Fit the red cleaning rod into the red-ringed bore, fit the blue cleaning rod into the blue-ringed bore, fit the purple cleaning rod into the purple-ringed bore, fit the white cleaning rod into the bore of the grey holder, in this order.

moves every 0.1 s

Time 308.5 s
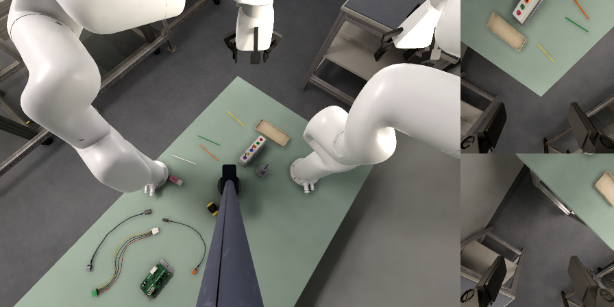C572 R633615371500600500400500498089e567555287 L517619373500600500400500498089e435557305

L500500500500500500460
L500502496500500500460
L501505490499501500460
L503510479498502500500
L504515468497503501460
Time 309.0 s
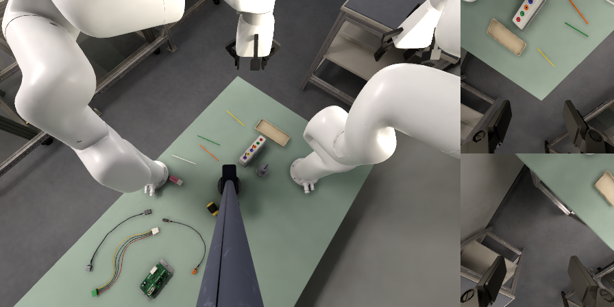C572 R633615371500600500400500498089e567555287 L518621367500600498400500500072e433556304

L505520459496505501460
L504523454495507501460
L504524453494508500463
L505524450493508500500
L504524452493508501500
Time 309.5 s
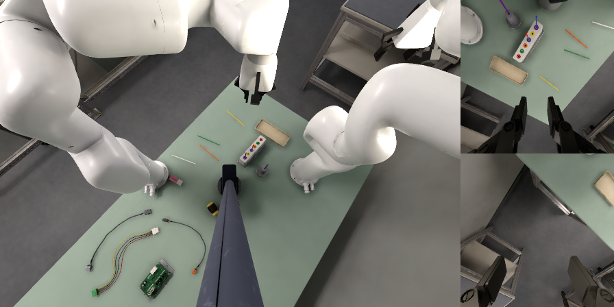C572 R633615371500600500400500498089e567555287 L520634343497599488401499513027e430555298

L504524453493508501500
L505525453493508501500
L504527455494507501500
L504529457494507501500
L504530462495506500500
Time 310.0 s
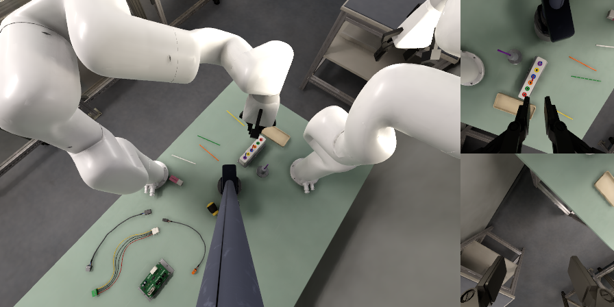C572 R633615371500600500400500498089e567555287 L522648319493597478404499526022e431555296

L502526475497504500500
L502520485498502500500
L500513495
hold
hold
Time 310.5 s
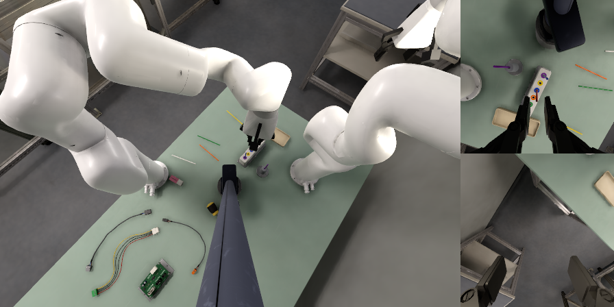C572 R633615371500600500400500498089e567555287 L523655313492597475404499529022e434555297

hold
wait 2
L500501500
L501505500
L501512500
L500522500499501500500
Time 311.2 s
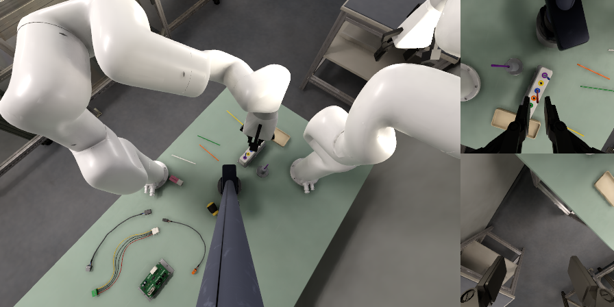C572 R633615371500600500400500498089e567555287 L523659313492597475404500529022e435556298

L500530500
L499532500
L500528500
L500520500501500499500
L500514500
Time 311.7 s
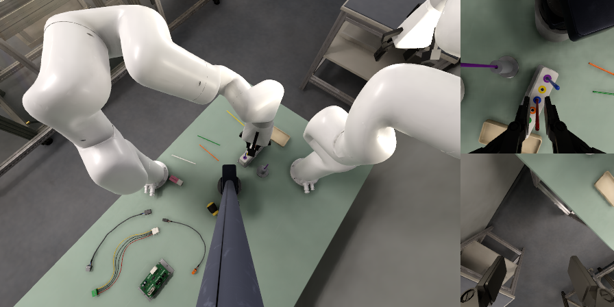C572 R633615371500600500400500498089e567555287 L523672313492597475405500530022e441558302

L500507500
L500502500
hold
L500500500500500500478
L500500500
hold
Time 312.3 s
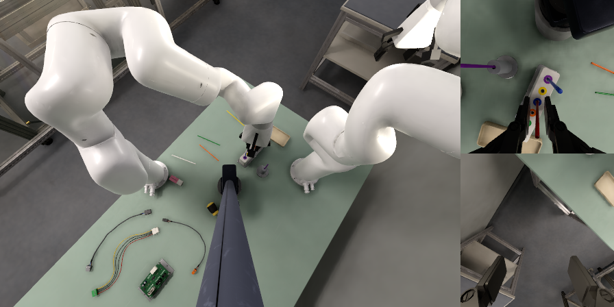C572 R633615371500600500400500498089e567555287 L523673313493597475405500530020e441558302

hold
hold
hold
hold
hold
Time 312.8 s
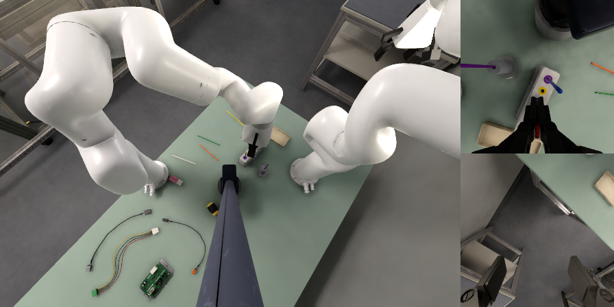C572 R633615371500600500400500498089e567555287 L523673313493597475405500530003e441558302

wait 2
L500495500
L500489500
L501480500
L500475500
L500471500
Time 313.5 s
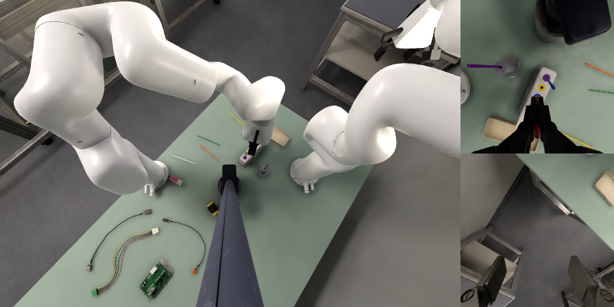C572 R633615371500600500400500498089e567555287 L523666313493597476405501530003e438557300

L501471501500499501500
L505474506499495501500
L511479512499490500500
L518488522499483500500
L524497527499478501500
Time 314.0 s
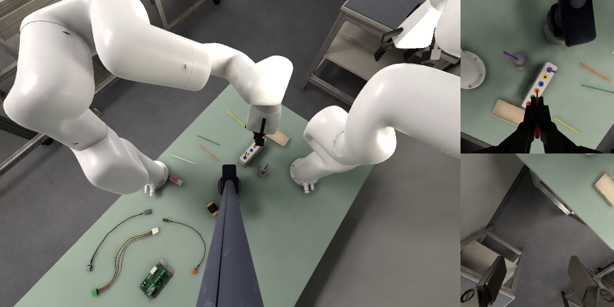C572 R633615371500600500400500498089e567555287 L528654318496597474401501516003e436556300

L521507526499479501500
L514513517499485500500
L508514507500491499500
L503510503
L500505500
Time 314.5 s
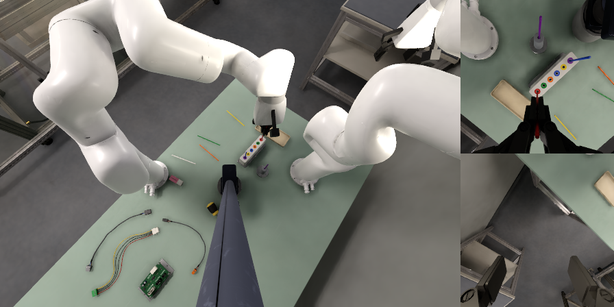C572 R633615371500600500400500498089e567555287 L534659326502596473400500492003e442559305

hold
hold
L500500500500499500500
hold
L500500500500500500500
L500501500
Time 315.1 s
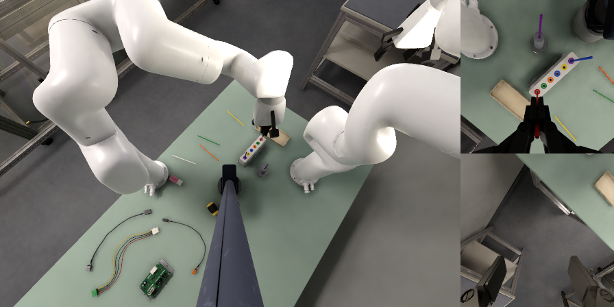C572 R633615371500600500400500498089e567555287 L534660326502596473400500491003e442559305

L500503500
L500505500
L500506500
L500506500
L499506500
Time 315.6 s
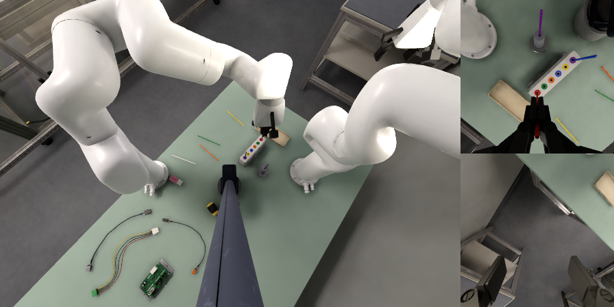C572 R633615371500600500400500498089e567555287 L534662326502596473400500491003e443559305

L500506500
L500506500e503501498
L500506500
L500505500
L500505500
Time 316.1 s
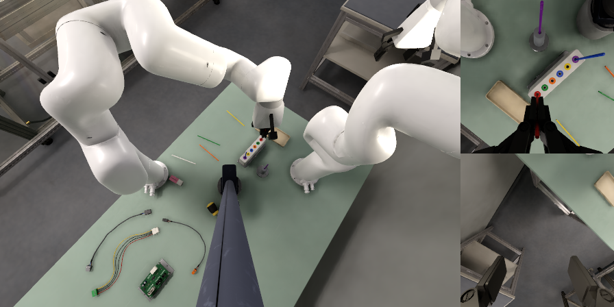C572 R633615371500600500400500498089e567555287 L534665326502596473400500491003e444560305

L500506499
L500505500
L500506500
L500505500
L500506500
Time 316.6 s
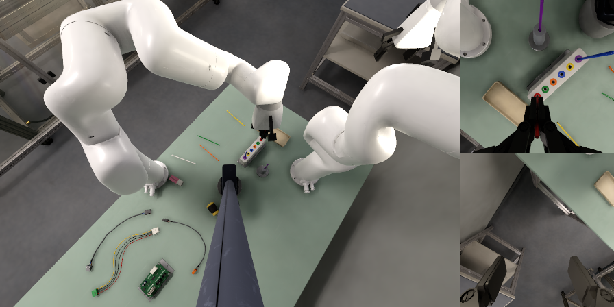C572 R633615371500600500400500498089e567555287 L534668326502596473400500491003e445560306

L500505500
L500506500
L500505500
L500506500
L500505500
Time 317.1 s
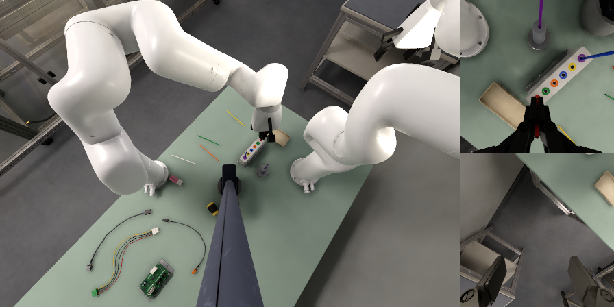C572 R633615371500600500400500498089e567555287 L534671326502596473400500491003e446561307

L500506500
L500506500
L500506500
L500505500
L500505500
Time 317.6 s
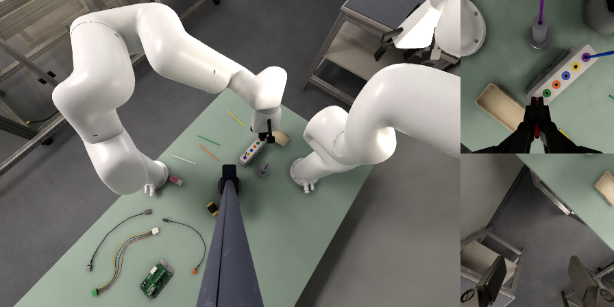C572 R633615371500600500400500498089e567555287 L534673326502596473400500491003e447562308

L499506500
L500500500
L499500500
hold
hold
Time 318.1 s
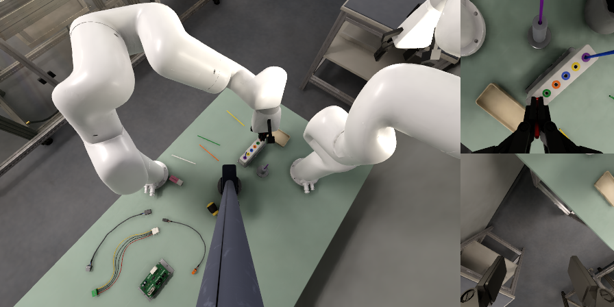C572 R633615371500600500400500498089e567555287 L534673326502596473400500491003e447562308

hold
hold
hold
hold
L500500500500500500516
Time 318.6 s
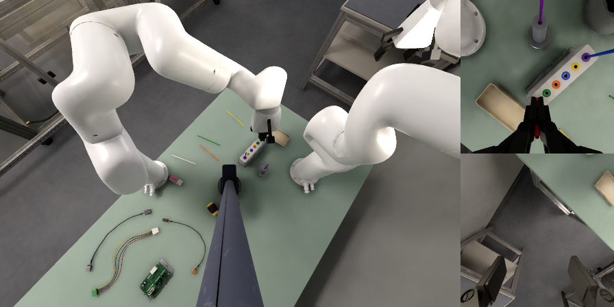C572 R633615371500600500400500498089e567555287 L534673326502596473400500491003e447562308

hold
hold
hold
hold
hold
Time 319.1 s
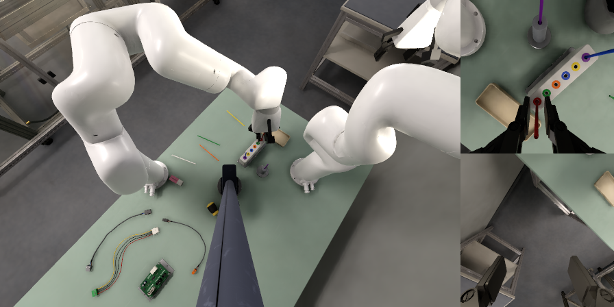C572 R633615371500600500400500498089e567555287 L534674326502596473400500491022e447562308

hold
hold
hold
hold
hold
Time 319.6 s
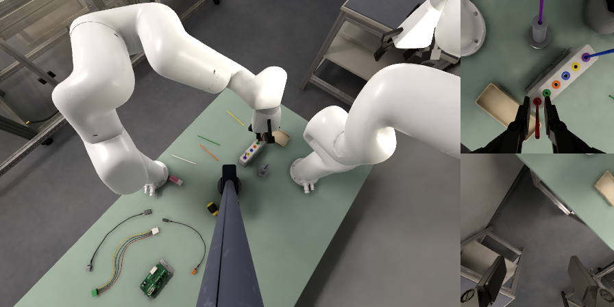C572 R633615371500600500400500498089e567555287 L534673326502596473400500491022e447562308

hold
hold
hold
L500494500
L500486500
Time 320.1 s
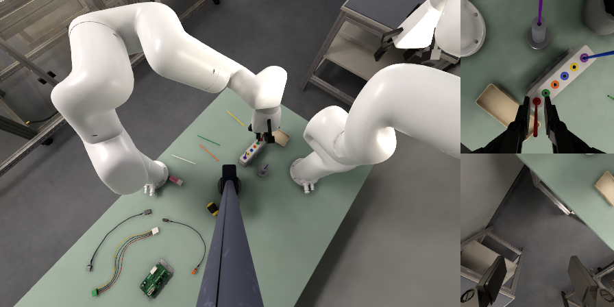C572 R633615371500600500400500498089e567555287 L534672326502596473400500491022e447562307

L501473501
L499466500
L499459499500497500500
L497460496500494500500
L491470488500489500500
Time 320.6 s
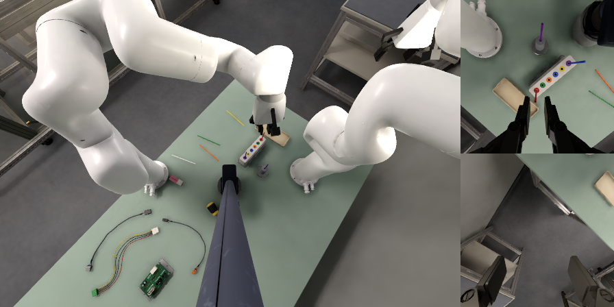C572 R633615371500600500400500498089e567555287 L533653325505596474401501485022e439558302

L483483480500485501500
L475495471500479501500
L471500467500474500500
L471505466500475500500
L474508471500480501500
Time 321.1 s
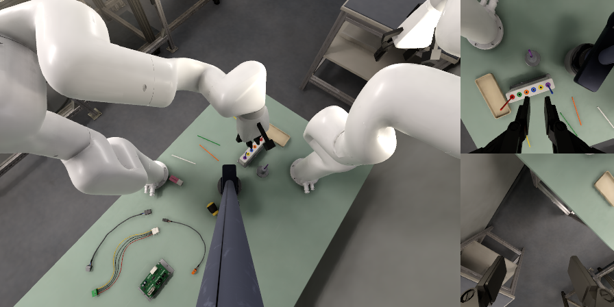C572 R633615371500600500400500498089e567555287 L520652310514596477415500448022e421553289

L482509479500487500500
L490510489501493500500
L495507497
hold
hold
L500500500
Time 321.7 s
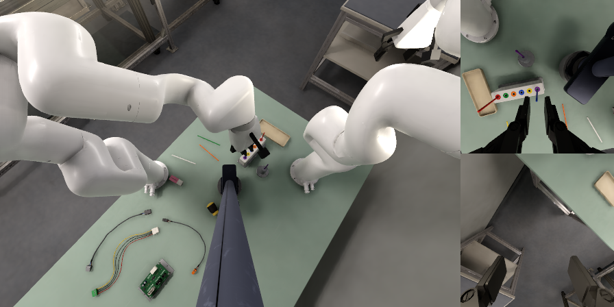C572 R633615371500600500400500498089e567555287 L516655305516597480420500440022e415553284

hold
L500503500
L500508500499500500500
L500517500
L500526500
L500531499
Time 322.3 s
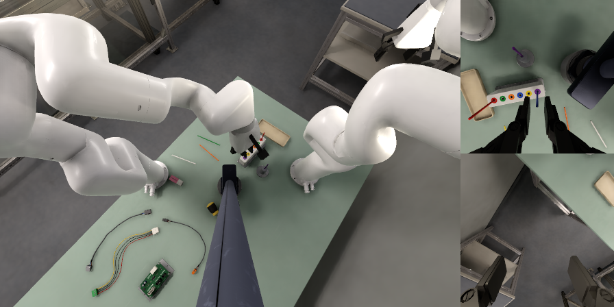C572 R633615371500600500400500498089e567555287 L516662305515596479420500440022e419553287

L500530499
L500524500
L499517500
L500510500
hold
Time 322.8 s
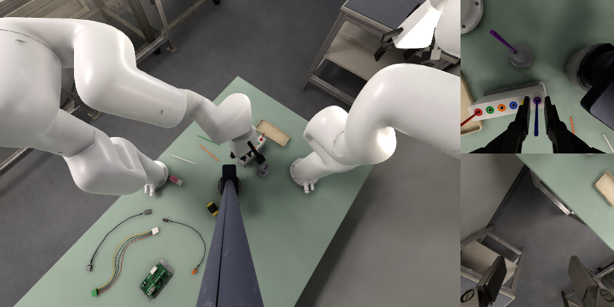C572 R633615371500600500400500498089e567555287 L516673305515596479420500440022e426554291

hold
hold
L500500500500499500478
hold
hold
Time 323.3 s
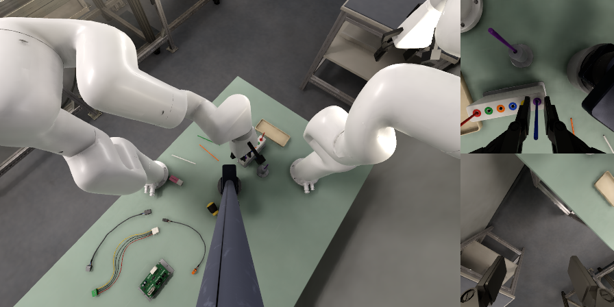C572 R633615371500600500400500498089e567555287 L516673305516596479420500439019e426554291

hold
hold
hold
hold
hold
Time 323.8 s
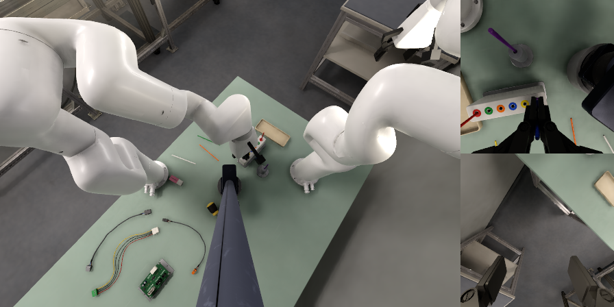C572 R633615371500600500400500498089e567555287 L516673305516596479420500439003e426554291

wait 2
L500495500
L500489500
L500480500
L500476500
L501471501
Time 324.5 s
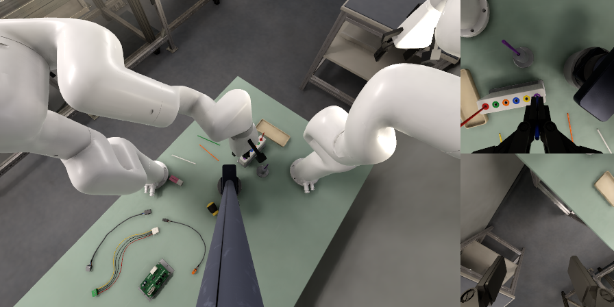C572 R633615371500600500400500498089e567555287 L516666305516596479420500439003e421553288

L500472501499499501500
L504474505500491500500
L508481509500483501500
L513489514500476500500
L515498516500474500500
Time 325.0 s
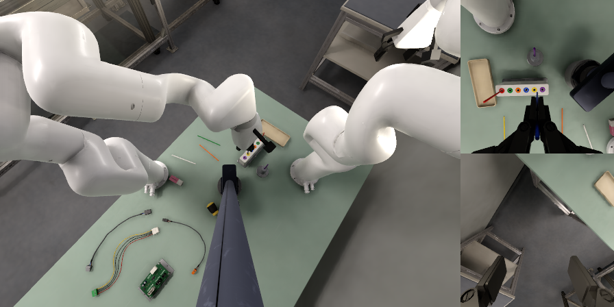C572 R633615371500600500400500498089e567555287 L519655309520597483435500424003e417553284

L513506515500475500500
L511510511501479500500
L505511506501486500500
L501510501501492500500
L500505500
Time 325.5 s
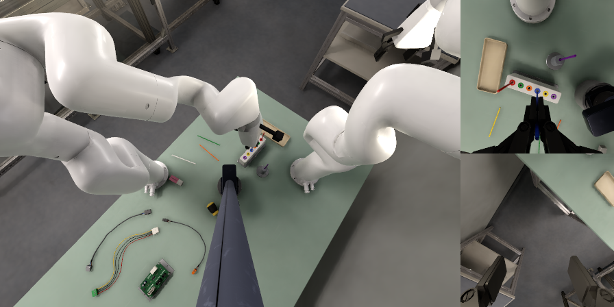C572 R633615371500600500400500498089e567555287 L523659314524597491463500407003e421553287

L500502499500499500500
hold
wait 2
L500501500
L500503500
L500505500
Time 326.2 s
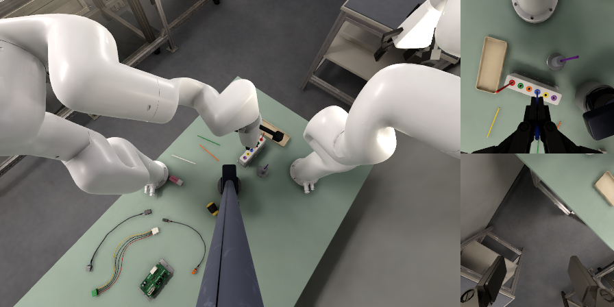C572 R633615371500600500400500498089e567555287 L523660314524597491464500407003e421553287

L500505499
L500505499
L500506500
L500506500
L500505500500500499500
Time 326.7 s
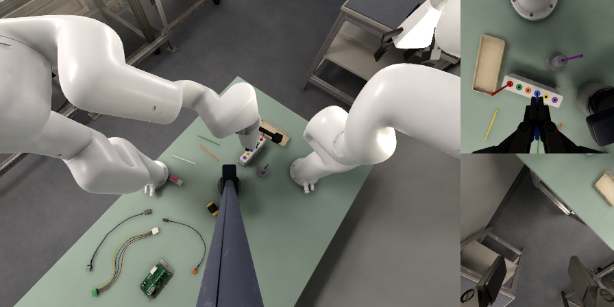C572 R633615371500600500400500498089e567555287 L523663313524597491464500407003e423553288

L500505500
L500506500
L500506500
L500505500
L500505500
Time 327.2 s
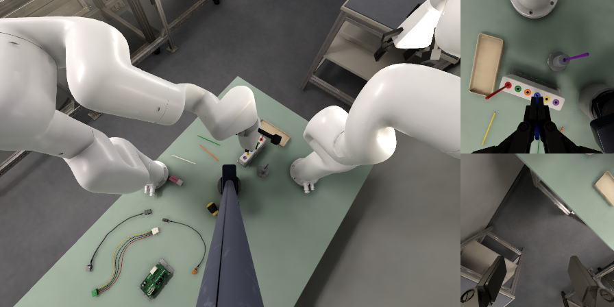C572 R633615371500600500400500498089e567555287 L523666313524597491464500407003e425553289

L500505500
L500506500
L500506500
L500506500
L500505500
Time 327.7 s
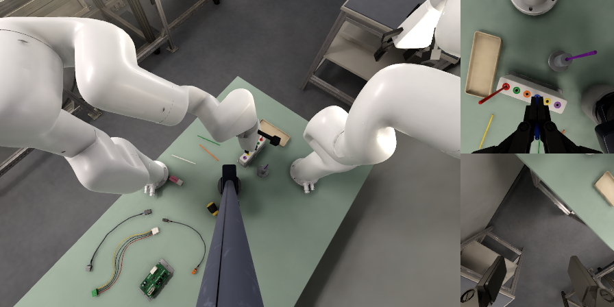C572 R633615371500600500400500498089e567555287 L523669313524597491464500407003e426554291

L500505500
L500505500
L500506500
L500506500
L500505500
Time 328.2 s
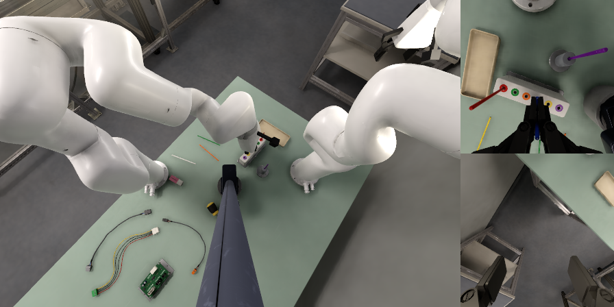C572 R633615371500600500400500498089e567555287 L523672313524597491464500407003e428554292

L500505500
L500505500
L500506500
L500505500
L500506500
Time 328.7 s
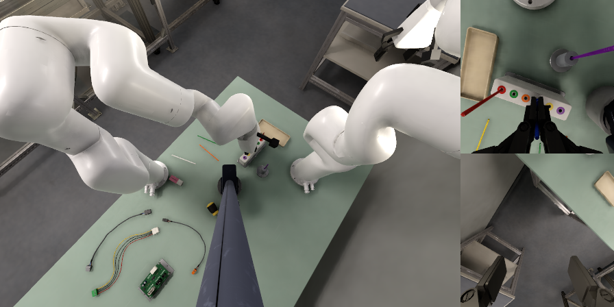C572 R633615371500600500400500498089e567555287 L523673313524597491464500407003e430554293

L500500500
hold
hold
hold
hold
hold
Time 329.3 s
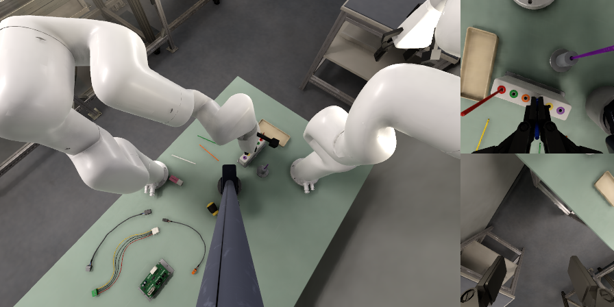C572 R633615371500600500400500498089e567555287 L523673313524597491464500407003e430554293

L500500500500500500516
hold
hold
hold
hold
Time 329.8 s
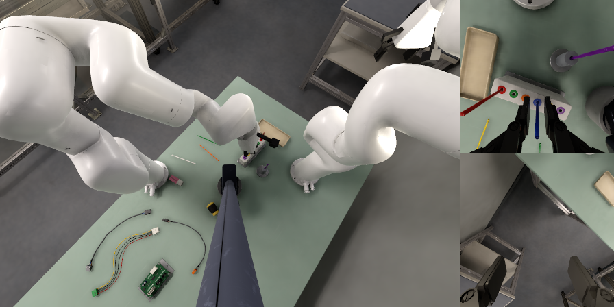C572 R633615371500600500400500498089e567555287 L523673313524597491464500407022e430554293

hold
hold
hold
hold
L500493500
L500484500
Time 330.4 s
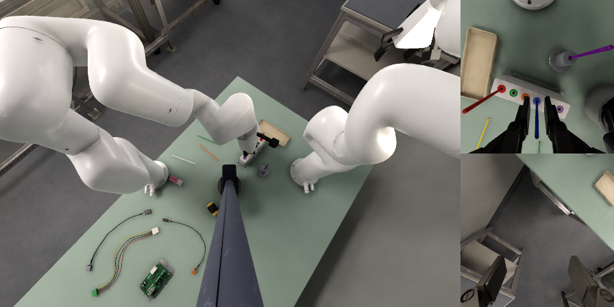C572 R633615371500600500400500498089e567555287 L523672313524597491464500407022e429554293

L501469501
L500460500
L503457497500497500500
L505463491500494501500
L512477480499490501500
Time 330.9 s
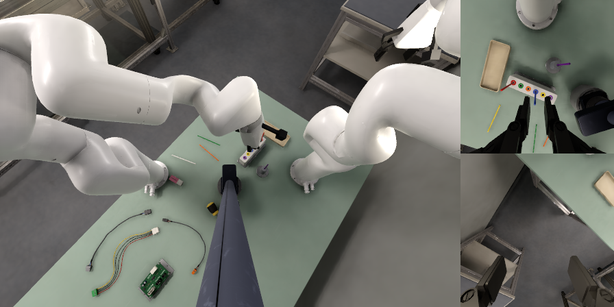C572 R633615371500600500400500498089e567555287 L525653311525596493470500405022e418553284

L519490470500486500500
L522501462500484501500
L523504463500485500500
L517509473500489500500
L510510484500494500500
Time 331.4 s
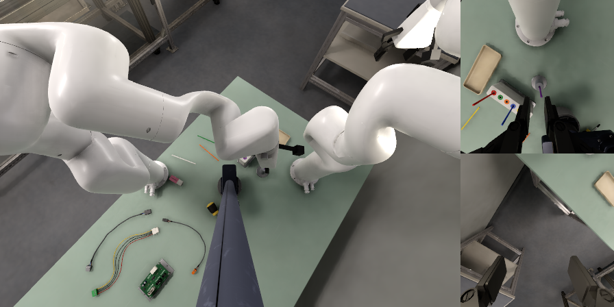C572 R633615371500600500400500498089e567555287 L535654295525597498492500400022e424553285

L505506494500497499500
L502502497
hold
hold
hold
L500505500
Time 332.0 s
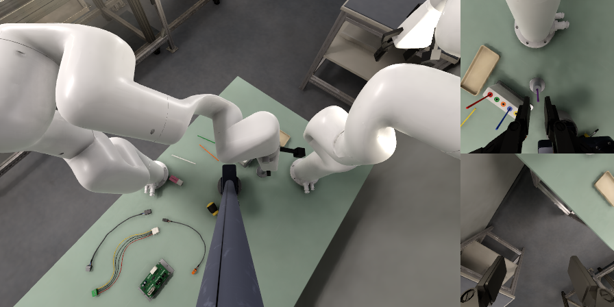C572 R633615371500600500400500498089e567555287 L536655294526596499495500400022e425554286

L500512500
L499523500499500501500
L500530500
L500532500500500500500
L500527500
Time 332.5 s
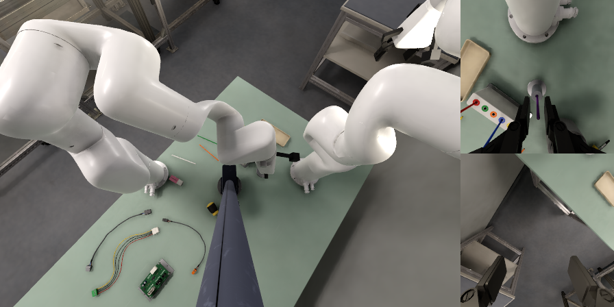C572 R633615371500600500400500498089e567555287 L536668293525597498495500400022e432555292

L499521500
L499514500
L500507499
hold
hold
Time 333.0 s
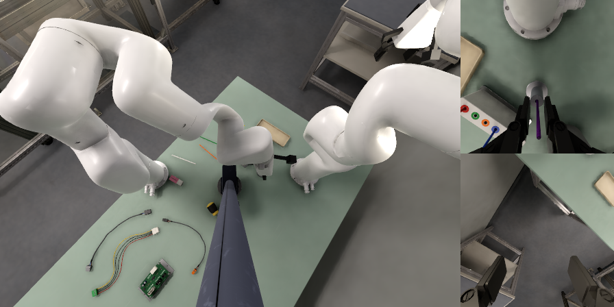C572 R633615371500600500400500498089e567555287 L536673293526597498495500400022e436556296

L500500500500500500478
hold
hold
hold
hold
hold
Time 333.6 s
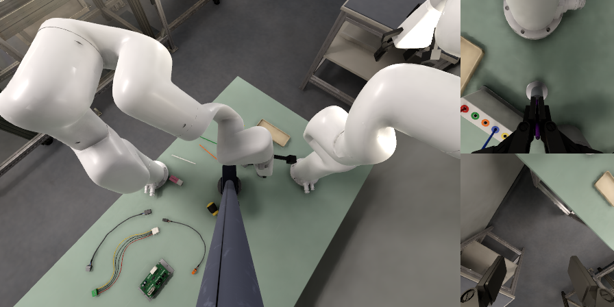C572 R633615371500600500400500498089e567555287 L536673293526597498495500400004e436556296

hold
hold
hold
hold
L500495500
L500489500
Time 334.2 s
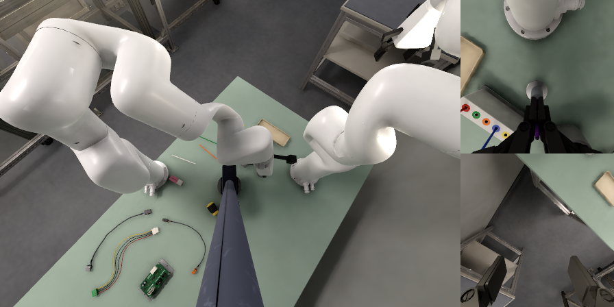C572 R633615371500600500400500498089e567555287 L536672294526597498495500400003e436556295

L501480500
L500475500
L500471500
L499471501500499501500
L495472503500495500500
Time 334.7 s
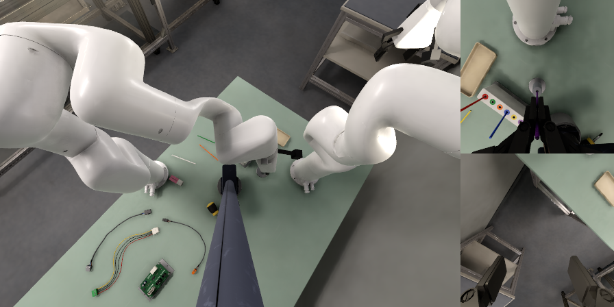C572 R633615371500600500400500498089e567555287 L535658294526597499496500400003e427554288

L488477507500489500500
L478486513500482501500
L469494518500476501500
L465500521499473501500
L467502519500475500500
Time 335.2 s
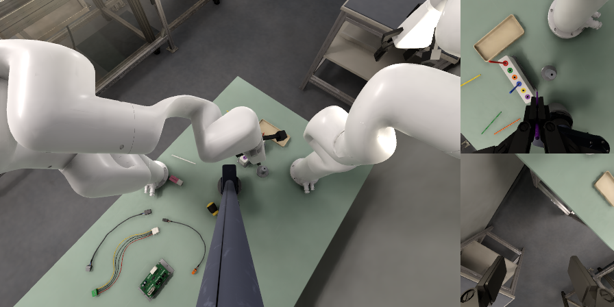C572 R633615371500600500400500498089e567555287 L522653302524597508534499406003e414554276

L475510515500480501500
L484516509500485501500
L492516504500491501500
L498510501501496500500
hold
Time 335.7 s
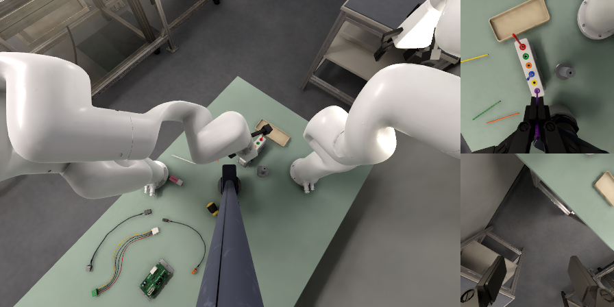C572 R633615371500600500400500498089e567555287 L516659305521597513551500414003e412555273

L500502500
hold
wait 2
L500501500
L501503500
L500505500
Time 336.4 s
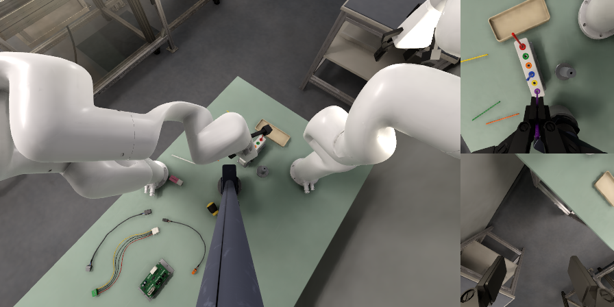C572 R633615371500600500400500498089e567555287 L516660305522597513551500414003e412555273

L500506500
L500506500
L500506500
L500505500500500499500
L500505500
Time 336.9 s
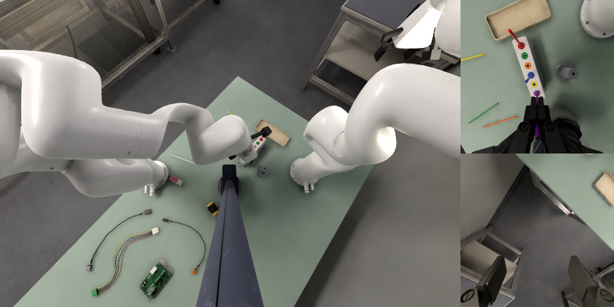C572 R633615371500600500400500498089e567555287 L516663305522597513551500414003e414555274

L500506500
L500505500
L500506500
L500505500
L500506500
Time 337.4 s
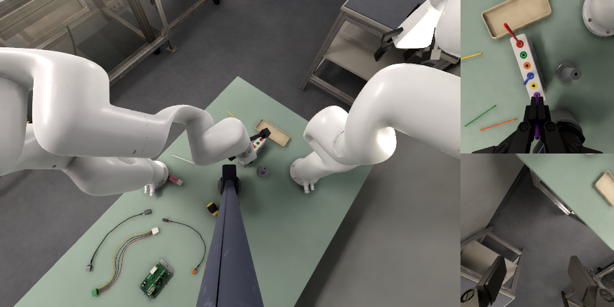C572 R633615371500600500400500498089e567555287 L516666305522597513551500414003e416554276

L500505500
L500506500
L500505500
L500506500
L500505500
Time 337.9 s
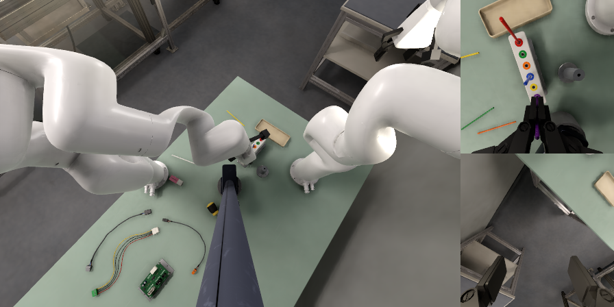C572 R633615371500600500400500498089e567555287 L516669305522597513551500414003e419554278

L500506500
L500505500
L500506500
L500505500
L500506500
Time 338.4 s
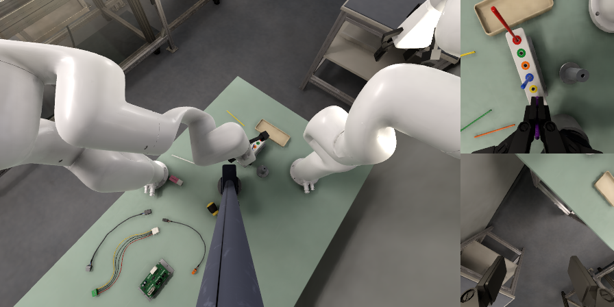C572 R633615371500600500400500498089e567555287 L516672305522597513551500414003e421554280

L500505500
L500505500
L500505500
L500506499
L499500500
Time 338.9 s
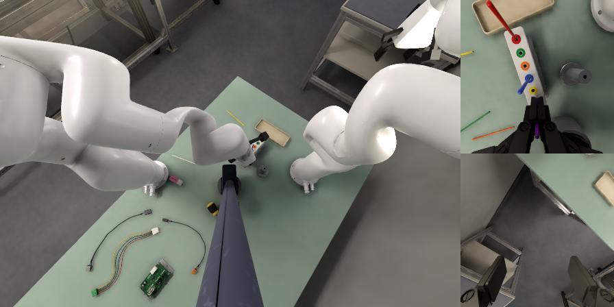C572 R633615371500600500400500498089e567555287 L516673305522597513551500414003e422554281

hold
L500500500
hold
hold
hold
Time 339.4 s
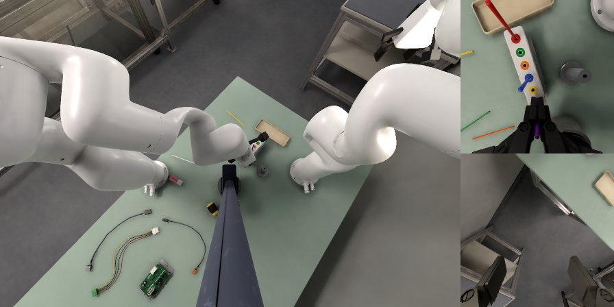C572 R633615371500600500400500498089e567555287 L516673305522597513551500414003e422554281

hold
L500500500500500500516
hold
hold
hold
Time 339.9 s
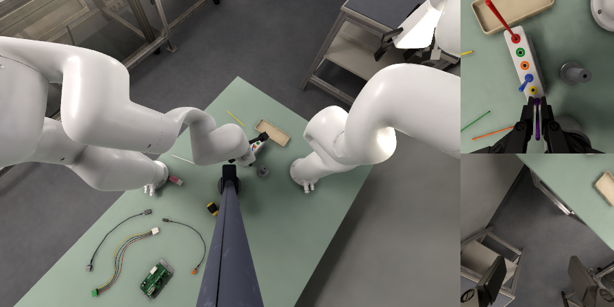C572 R633615371500600500400500498089e567555287 L516673305522597513551500414011e422554281

hold
hold
hold
hold
L500493500
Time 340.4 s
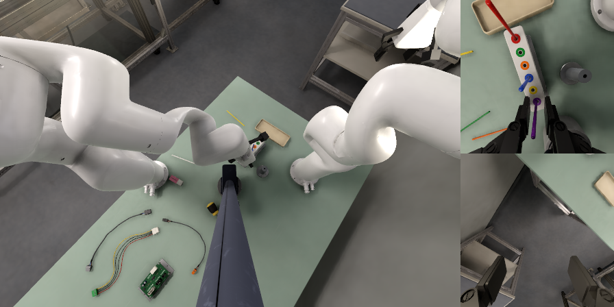C572 R633615371500600500400500498089e567555287 L516673305522597513551500414022e422554281

L500483500
L501469500
L499458501500499500500
L497450501502492500500
L491451503504485501500
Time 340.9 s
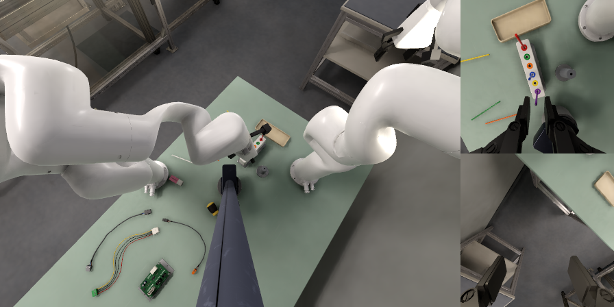C572 R633615371500600500400500498089e567555287 L515656306523596515555500416022e409556270

L481463507506480502500
L470477512507475502500
L461495514508471502500
L459506515508469502500
L458513513509468502500
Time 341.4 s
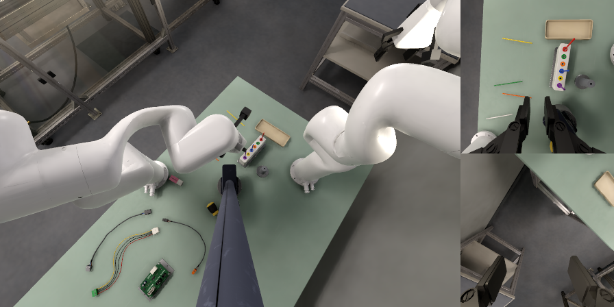C572 R633615371500600500400500498089e567555287 L500647311510594534586510450022e397566252

L461513510510468502500
L461514506510468502500
L462513503509468502500
L463513500509468502500
L463513497509467502500
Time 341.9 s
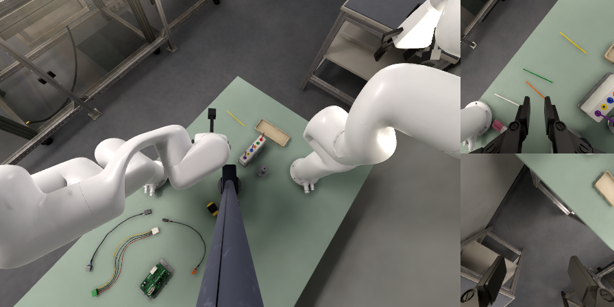C572 R633615371500600500400500498089e567555287 L480654314483586548599515507022e396578239

L464513494509468501500
L464514491509468501500
L465518490509468502500
L466523489508468502500
L470530490508468502500
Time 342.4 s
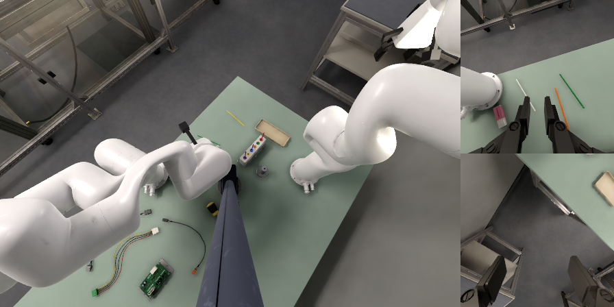C572 R633615371500600500400500498089e567555287 L461663309455578543578510562022e400585231

L475537491509468501500e536504490
L482543493508470501500e546503492
L489543495506475500500e549503495
L494534497504483500500
L498523499502490499500
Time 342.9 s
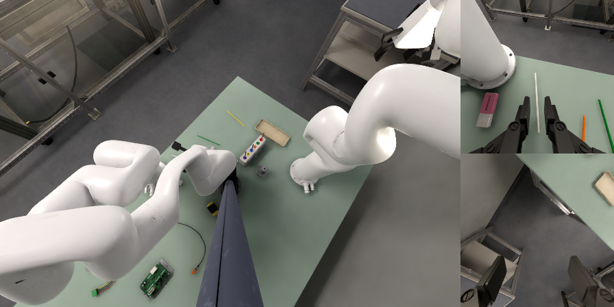C572 R633615371500600500400500498089e567555287 L452683306435571527539501592022e422587228

L500511500500496499500
hold
hold
hold
hold
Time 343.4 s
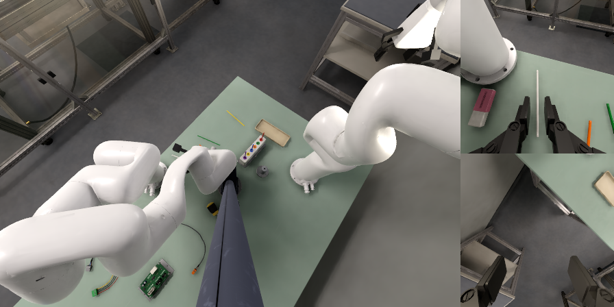C572 R633615371500600500400500498089e567555287 L452686306435572525536500593022e425587228

L501501500
L501503500
L501505500501500500500
L500506500
L500506500
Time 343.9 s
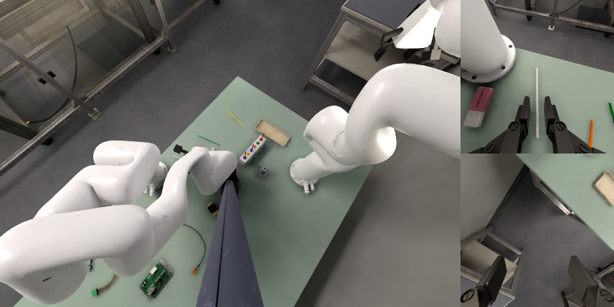C572 R633615371500600500400500498089e567555287 L453688306435572525536500593022e426588228

L500506500
L500506500
L500505500
L500505500
L500500500
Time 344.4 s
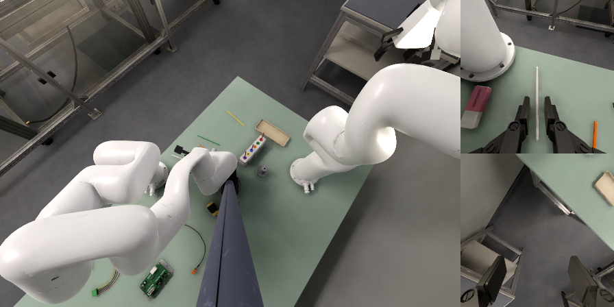C572 R633615371500600500400500498089e567555287 L453689306435571525536500593022e428588228

hold
hold
hold
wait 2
L500500500500500500478
hold
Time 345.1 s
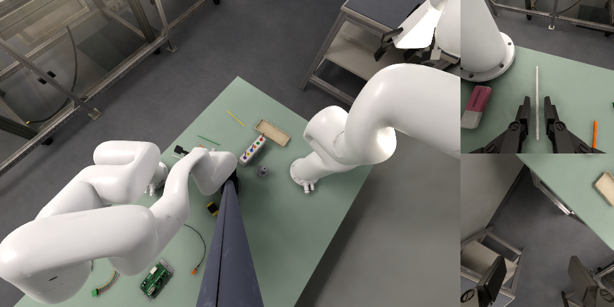C572 R633615371500600500400500498089e567555287 L453689306435572525536500593019e428588228

hold
hold
hold
hold
hold
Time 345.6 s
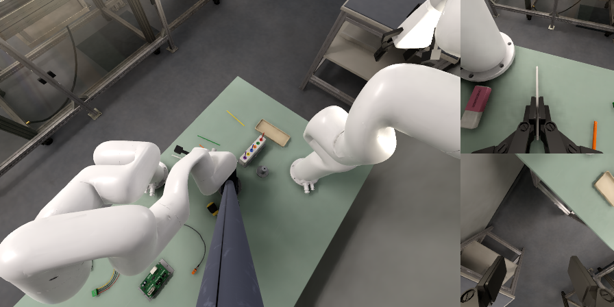C572 R633615371500600500400500498089e567555287 L453689306435572525536500593003e428588228

hold
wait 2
L500492500499501499500
L501482500496503498500
L504468500492506497500
L508457498487510495500
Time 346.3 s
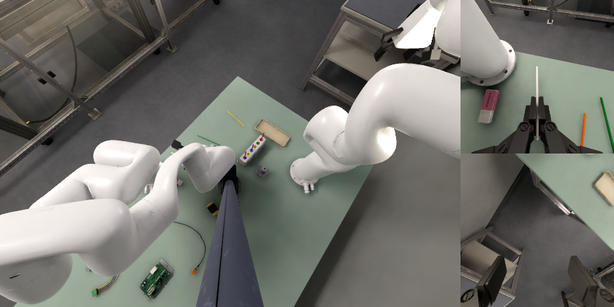C572 R633615371500600500400500498089e567555287 L454680306440577523542506590003e421585229

L515452496482514493500e466486511
L523453494478517491500
L530458492476518490500
L531466492475519490500
L532471494474520489500
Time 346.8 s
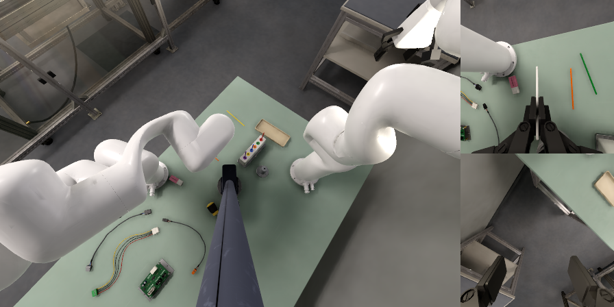C572 R633615371500600500400500498089e567555287 L467658302460592504571528564003e409575238

L531474496473520489500
L529476498474520488500
L528477500474520488500
L529480502474520488500
L531482504474519488500
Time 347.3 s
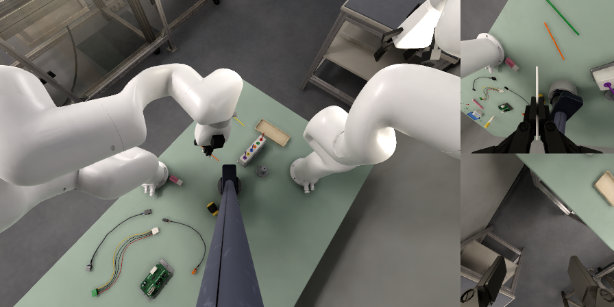C572 R633615371500600500400500498089e567555287 L483647302476593471594530518003e414561258

L533485504473519488500
L536487504474520488500
L540492505474520489500
L546497503475519489500
L550505500478516490500
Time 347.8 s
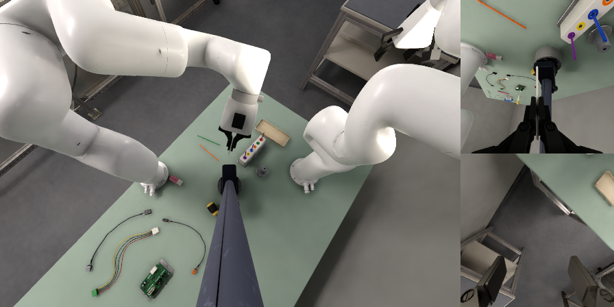C572 R633615371500600500400500498089e567555287 L504642304477576439596508474003e428554295

L553512495483512492500
L552520490491506496500
L551525487
L547526487
L541526490
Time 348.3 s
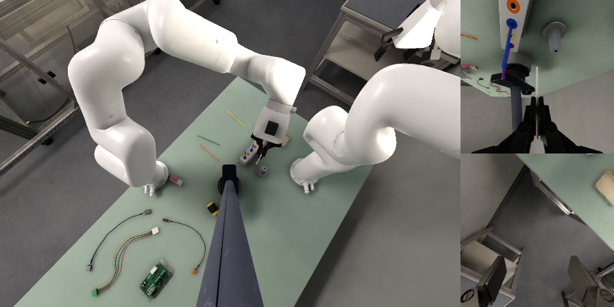C572 R633615371500600500400500498089e567555287 L530653300475569432594500466003e447568322

L531521493
L520514495
L510507499
hold
hold
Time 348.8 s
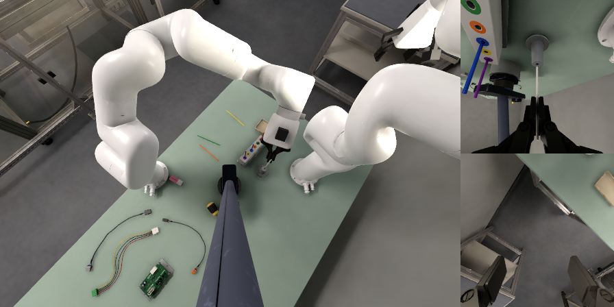C572 R633615371500600500400500498089e567555287 L537658298476570432594500466003e455575326

hold
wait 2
L500502500
L500504500499500500500
L500506499
L500506500
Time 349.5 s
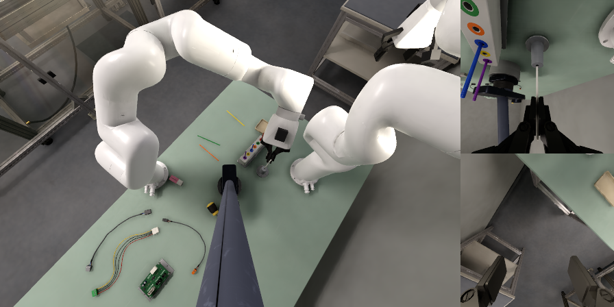C572 R633615371500600500400500498089e567555287 L537660298476569432594500466003e455575326

L500506500
L500506500
L500506500
L500505500
L500505500
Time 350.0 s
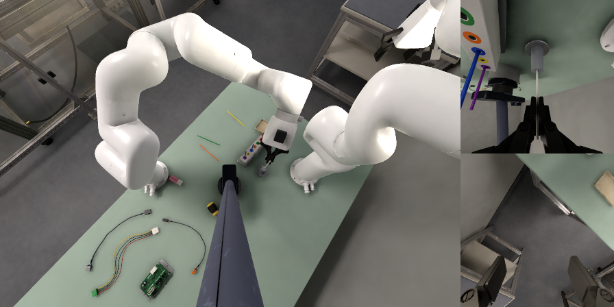C572 R633615371500600500400500498089e567555287 L537663298476569432594500466003e456576327

L500506500
L500506500
L500506500
L500505500
L500506500
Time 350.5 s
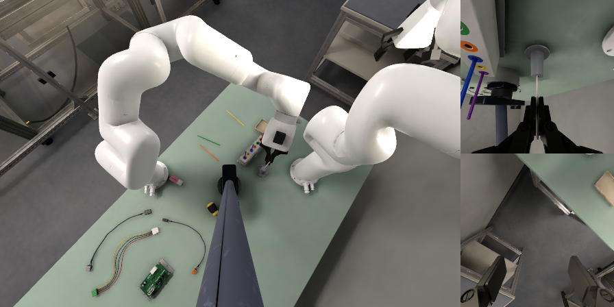C572 R633615371500600500400500498089e567555287 L537666298476569432594500466003e457577328

L500506500
L500506500
L500505500
L500505500
L500506500
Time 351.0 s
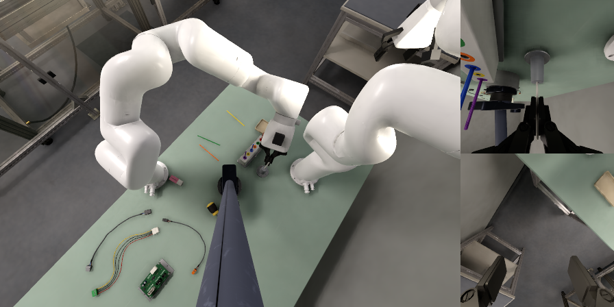C572 R633615371500600500400500498089e567555287 L537668298476569432594500466003e458578328

L500506500
L500506500
L500505499
L500506499
L500506500500500499500
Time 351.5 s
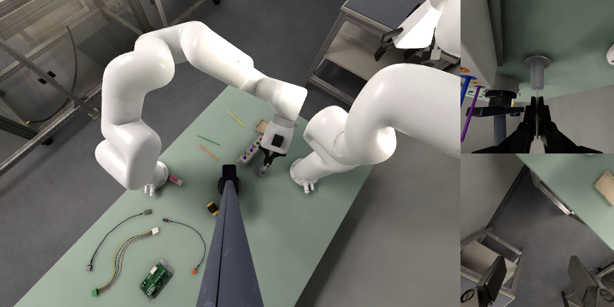C572 R633615371500600500400500498089e567555287 L537672298476569432594500466003e458579329

L500506500
L500505501
L500500500
hold
hold
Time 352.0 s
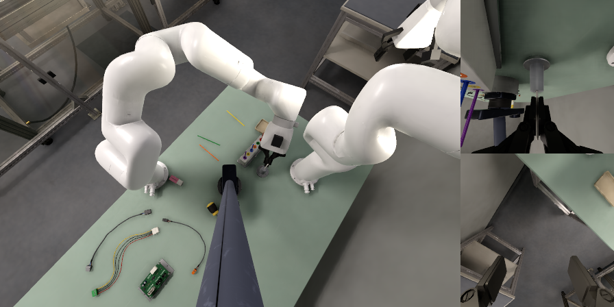C572 R633615371500600500400500498089e567555287 L537672298476569432594499466003e458579329

L500500500
hold
hold
L500500501500500500516
hold
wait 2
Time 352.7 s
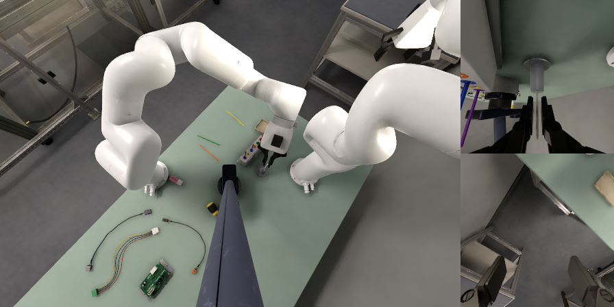C572 R633615371500600500400500498089e567555287 L537673298476569432594499466016e458579329

hold
hold
hold
hold
hold
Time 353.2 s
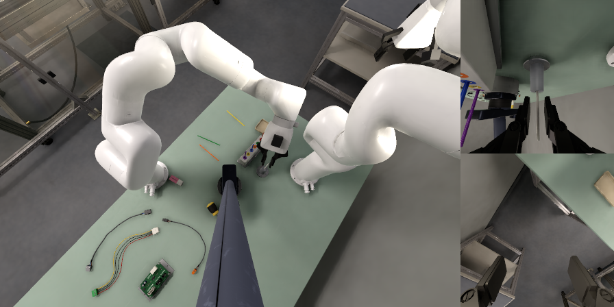C572 R633615371500600500400500498089e567555287 L537673298476569432594499466022e458579329

L500493502
L500485506
L501472512500498500500
L499464516500496500540
L493458523500493500540
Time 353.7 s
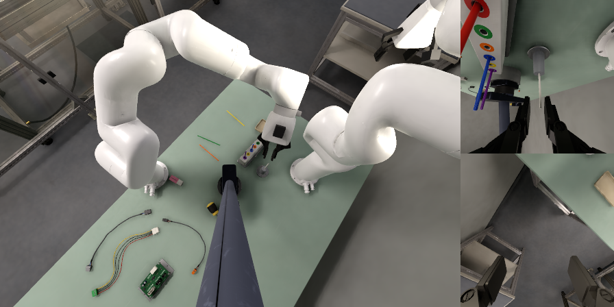C572 R633615371500600500400500498089e567555287 L537660303480570431595498470023e455576328

L485459526500490500540
L479464528499489501540
L479468525499490500540
L482478519499493501540
L488485513500497501540
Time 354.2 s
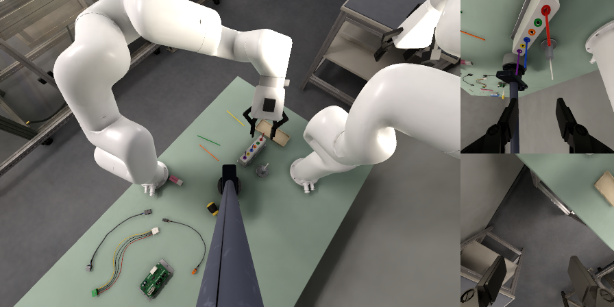C572 R633615371500600500400500498089e567555287 L528643315491569429599499486062e441565322

L494494505499499501500
hold
hold
L500500500
hold
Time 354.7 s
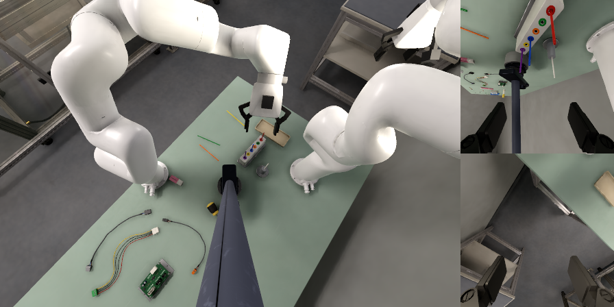C572 R633615371500600500400500498089e567555287 L527643316491569428599499487089e440564322

hold
hold
hold
hold
hold
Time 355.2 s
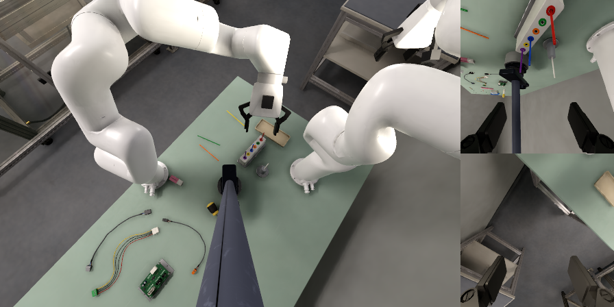C572 R633615371500600500400500498089e567555287 L527643316491569428599499487089e440564322

hold
hold
hold
hold
hold
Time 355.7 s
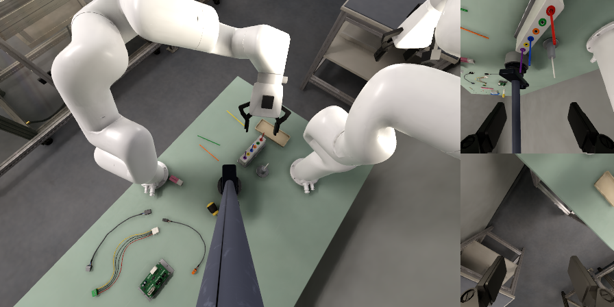C572 R633615371500600500400500498089e567555287 L527643316491569428599499487089e440564322

done
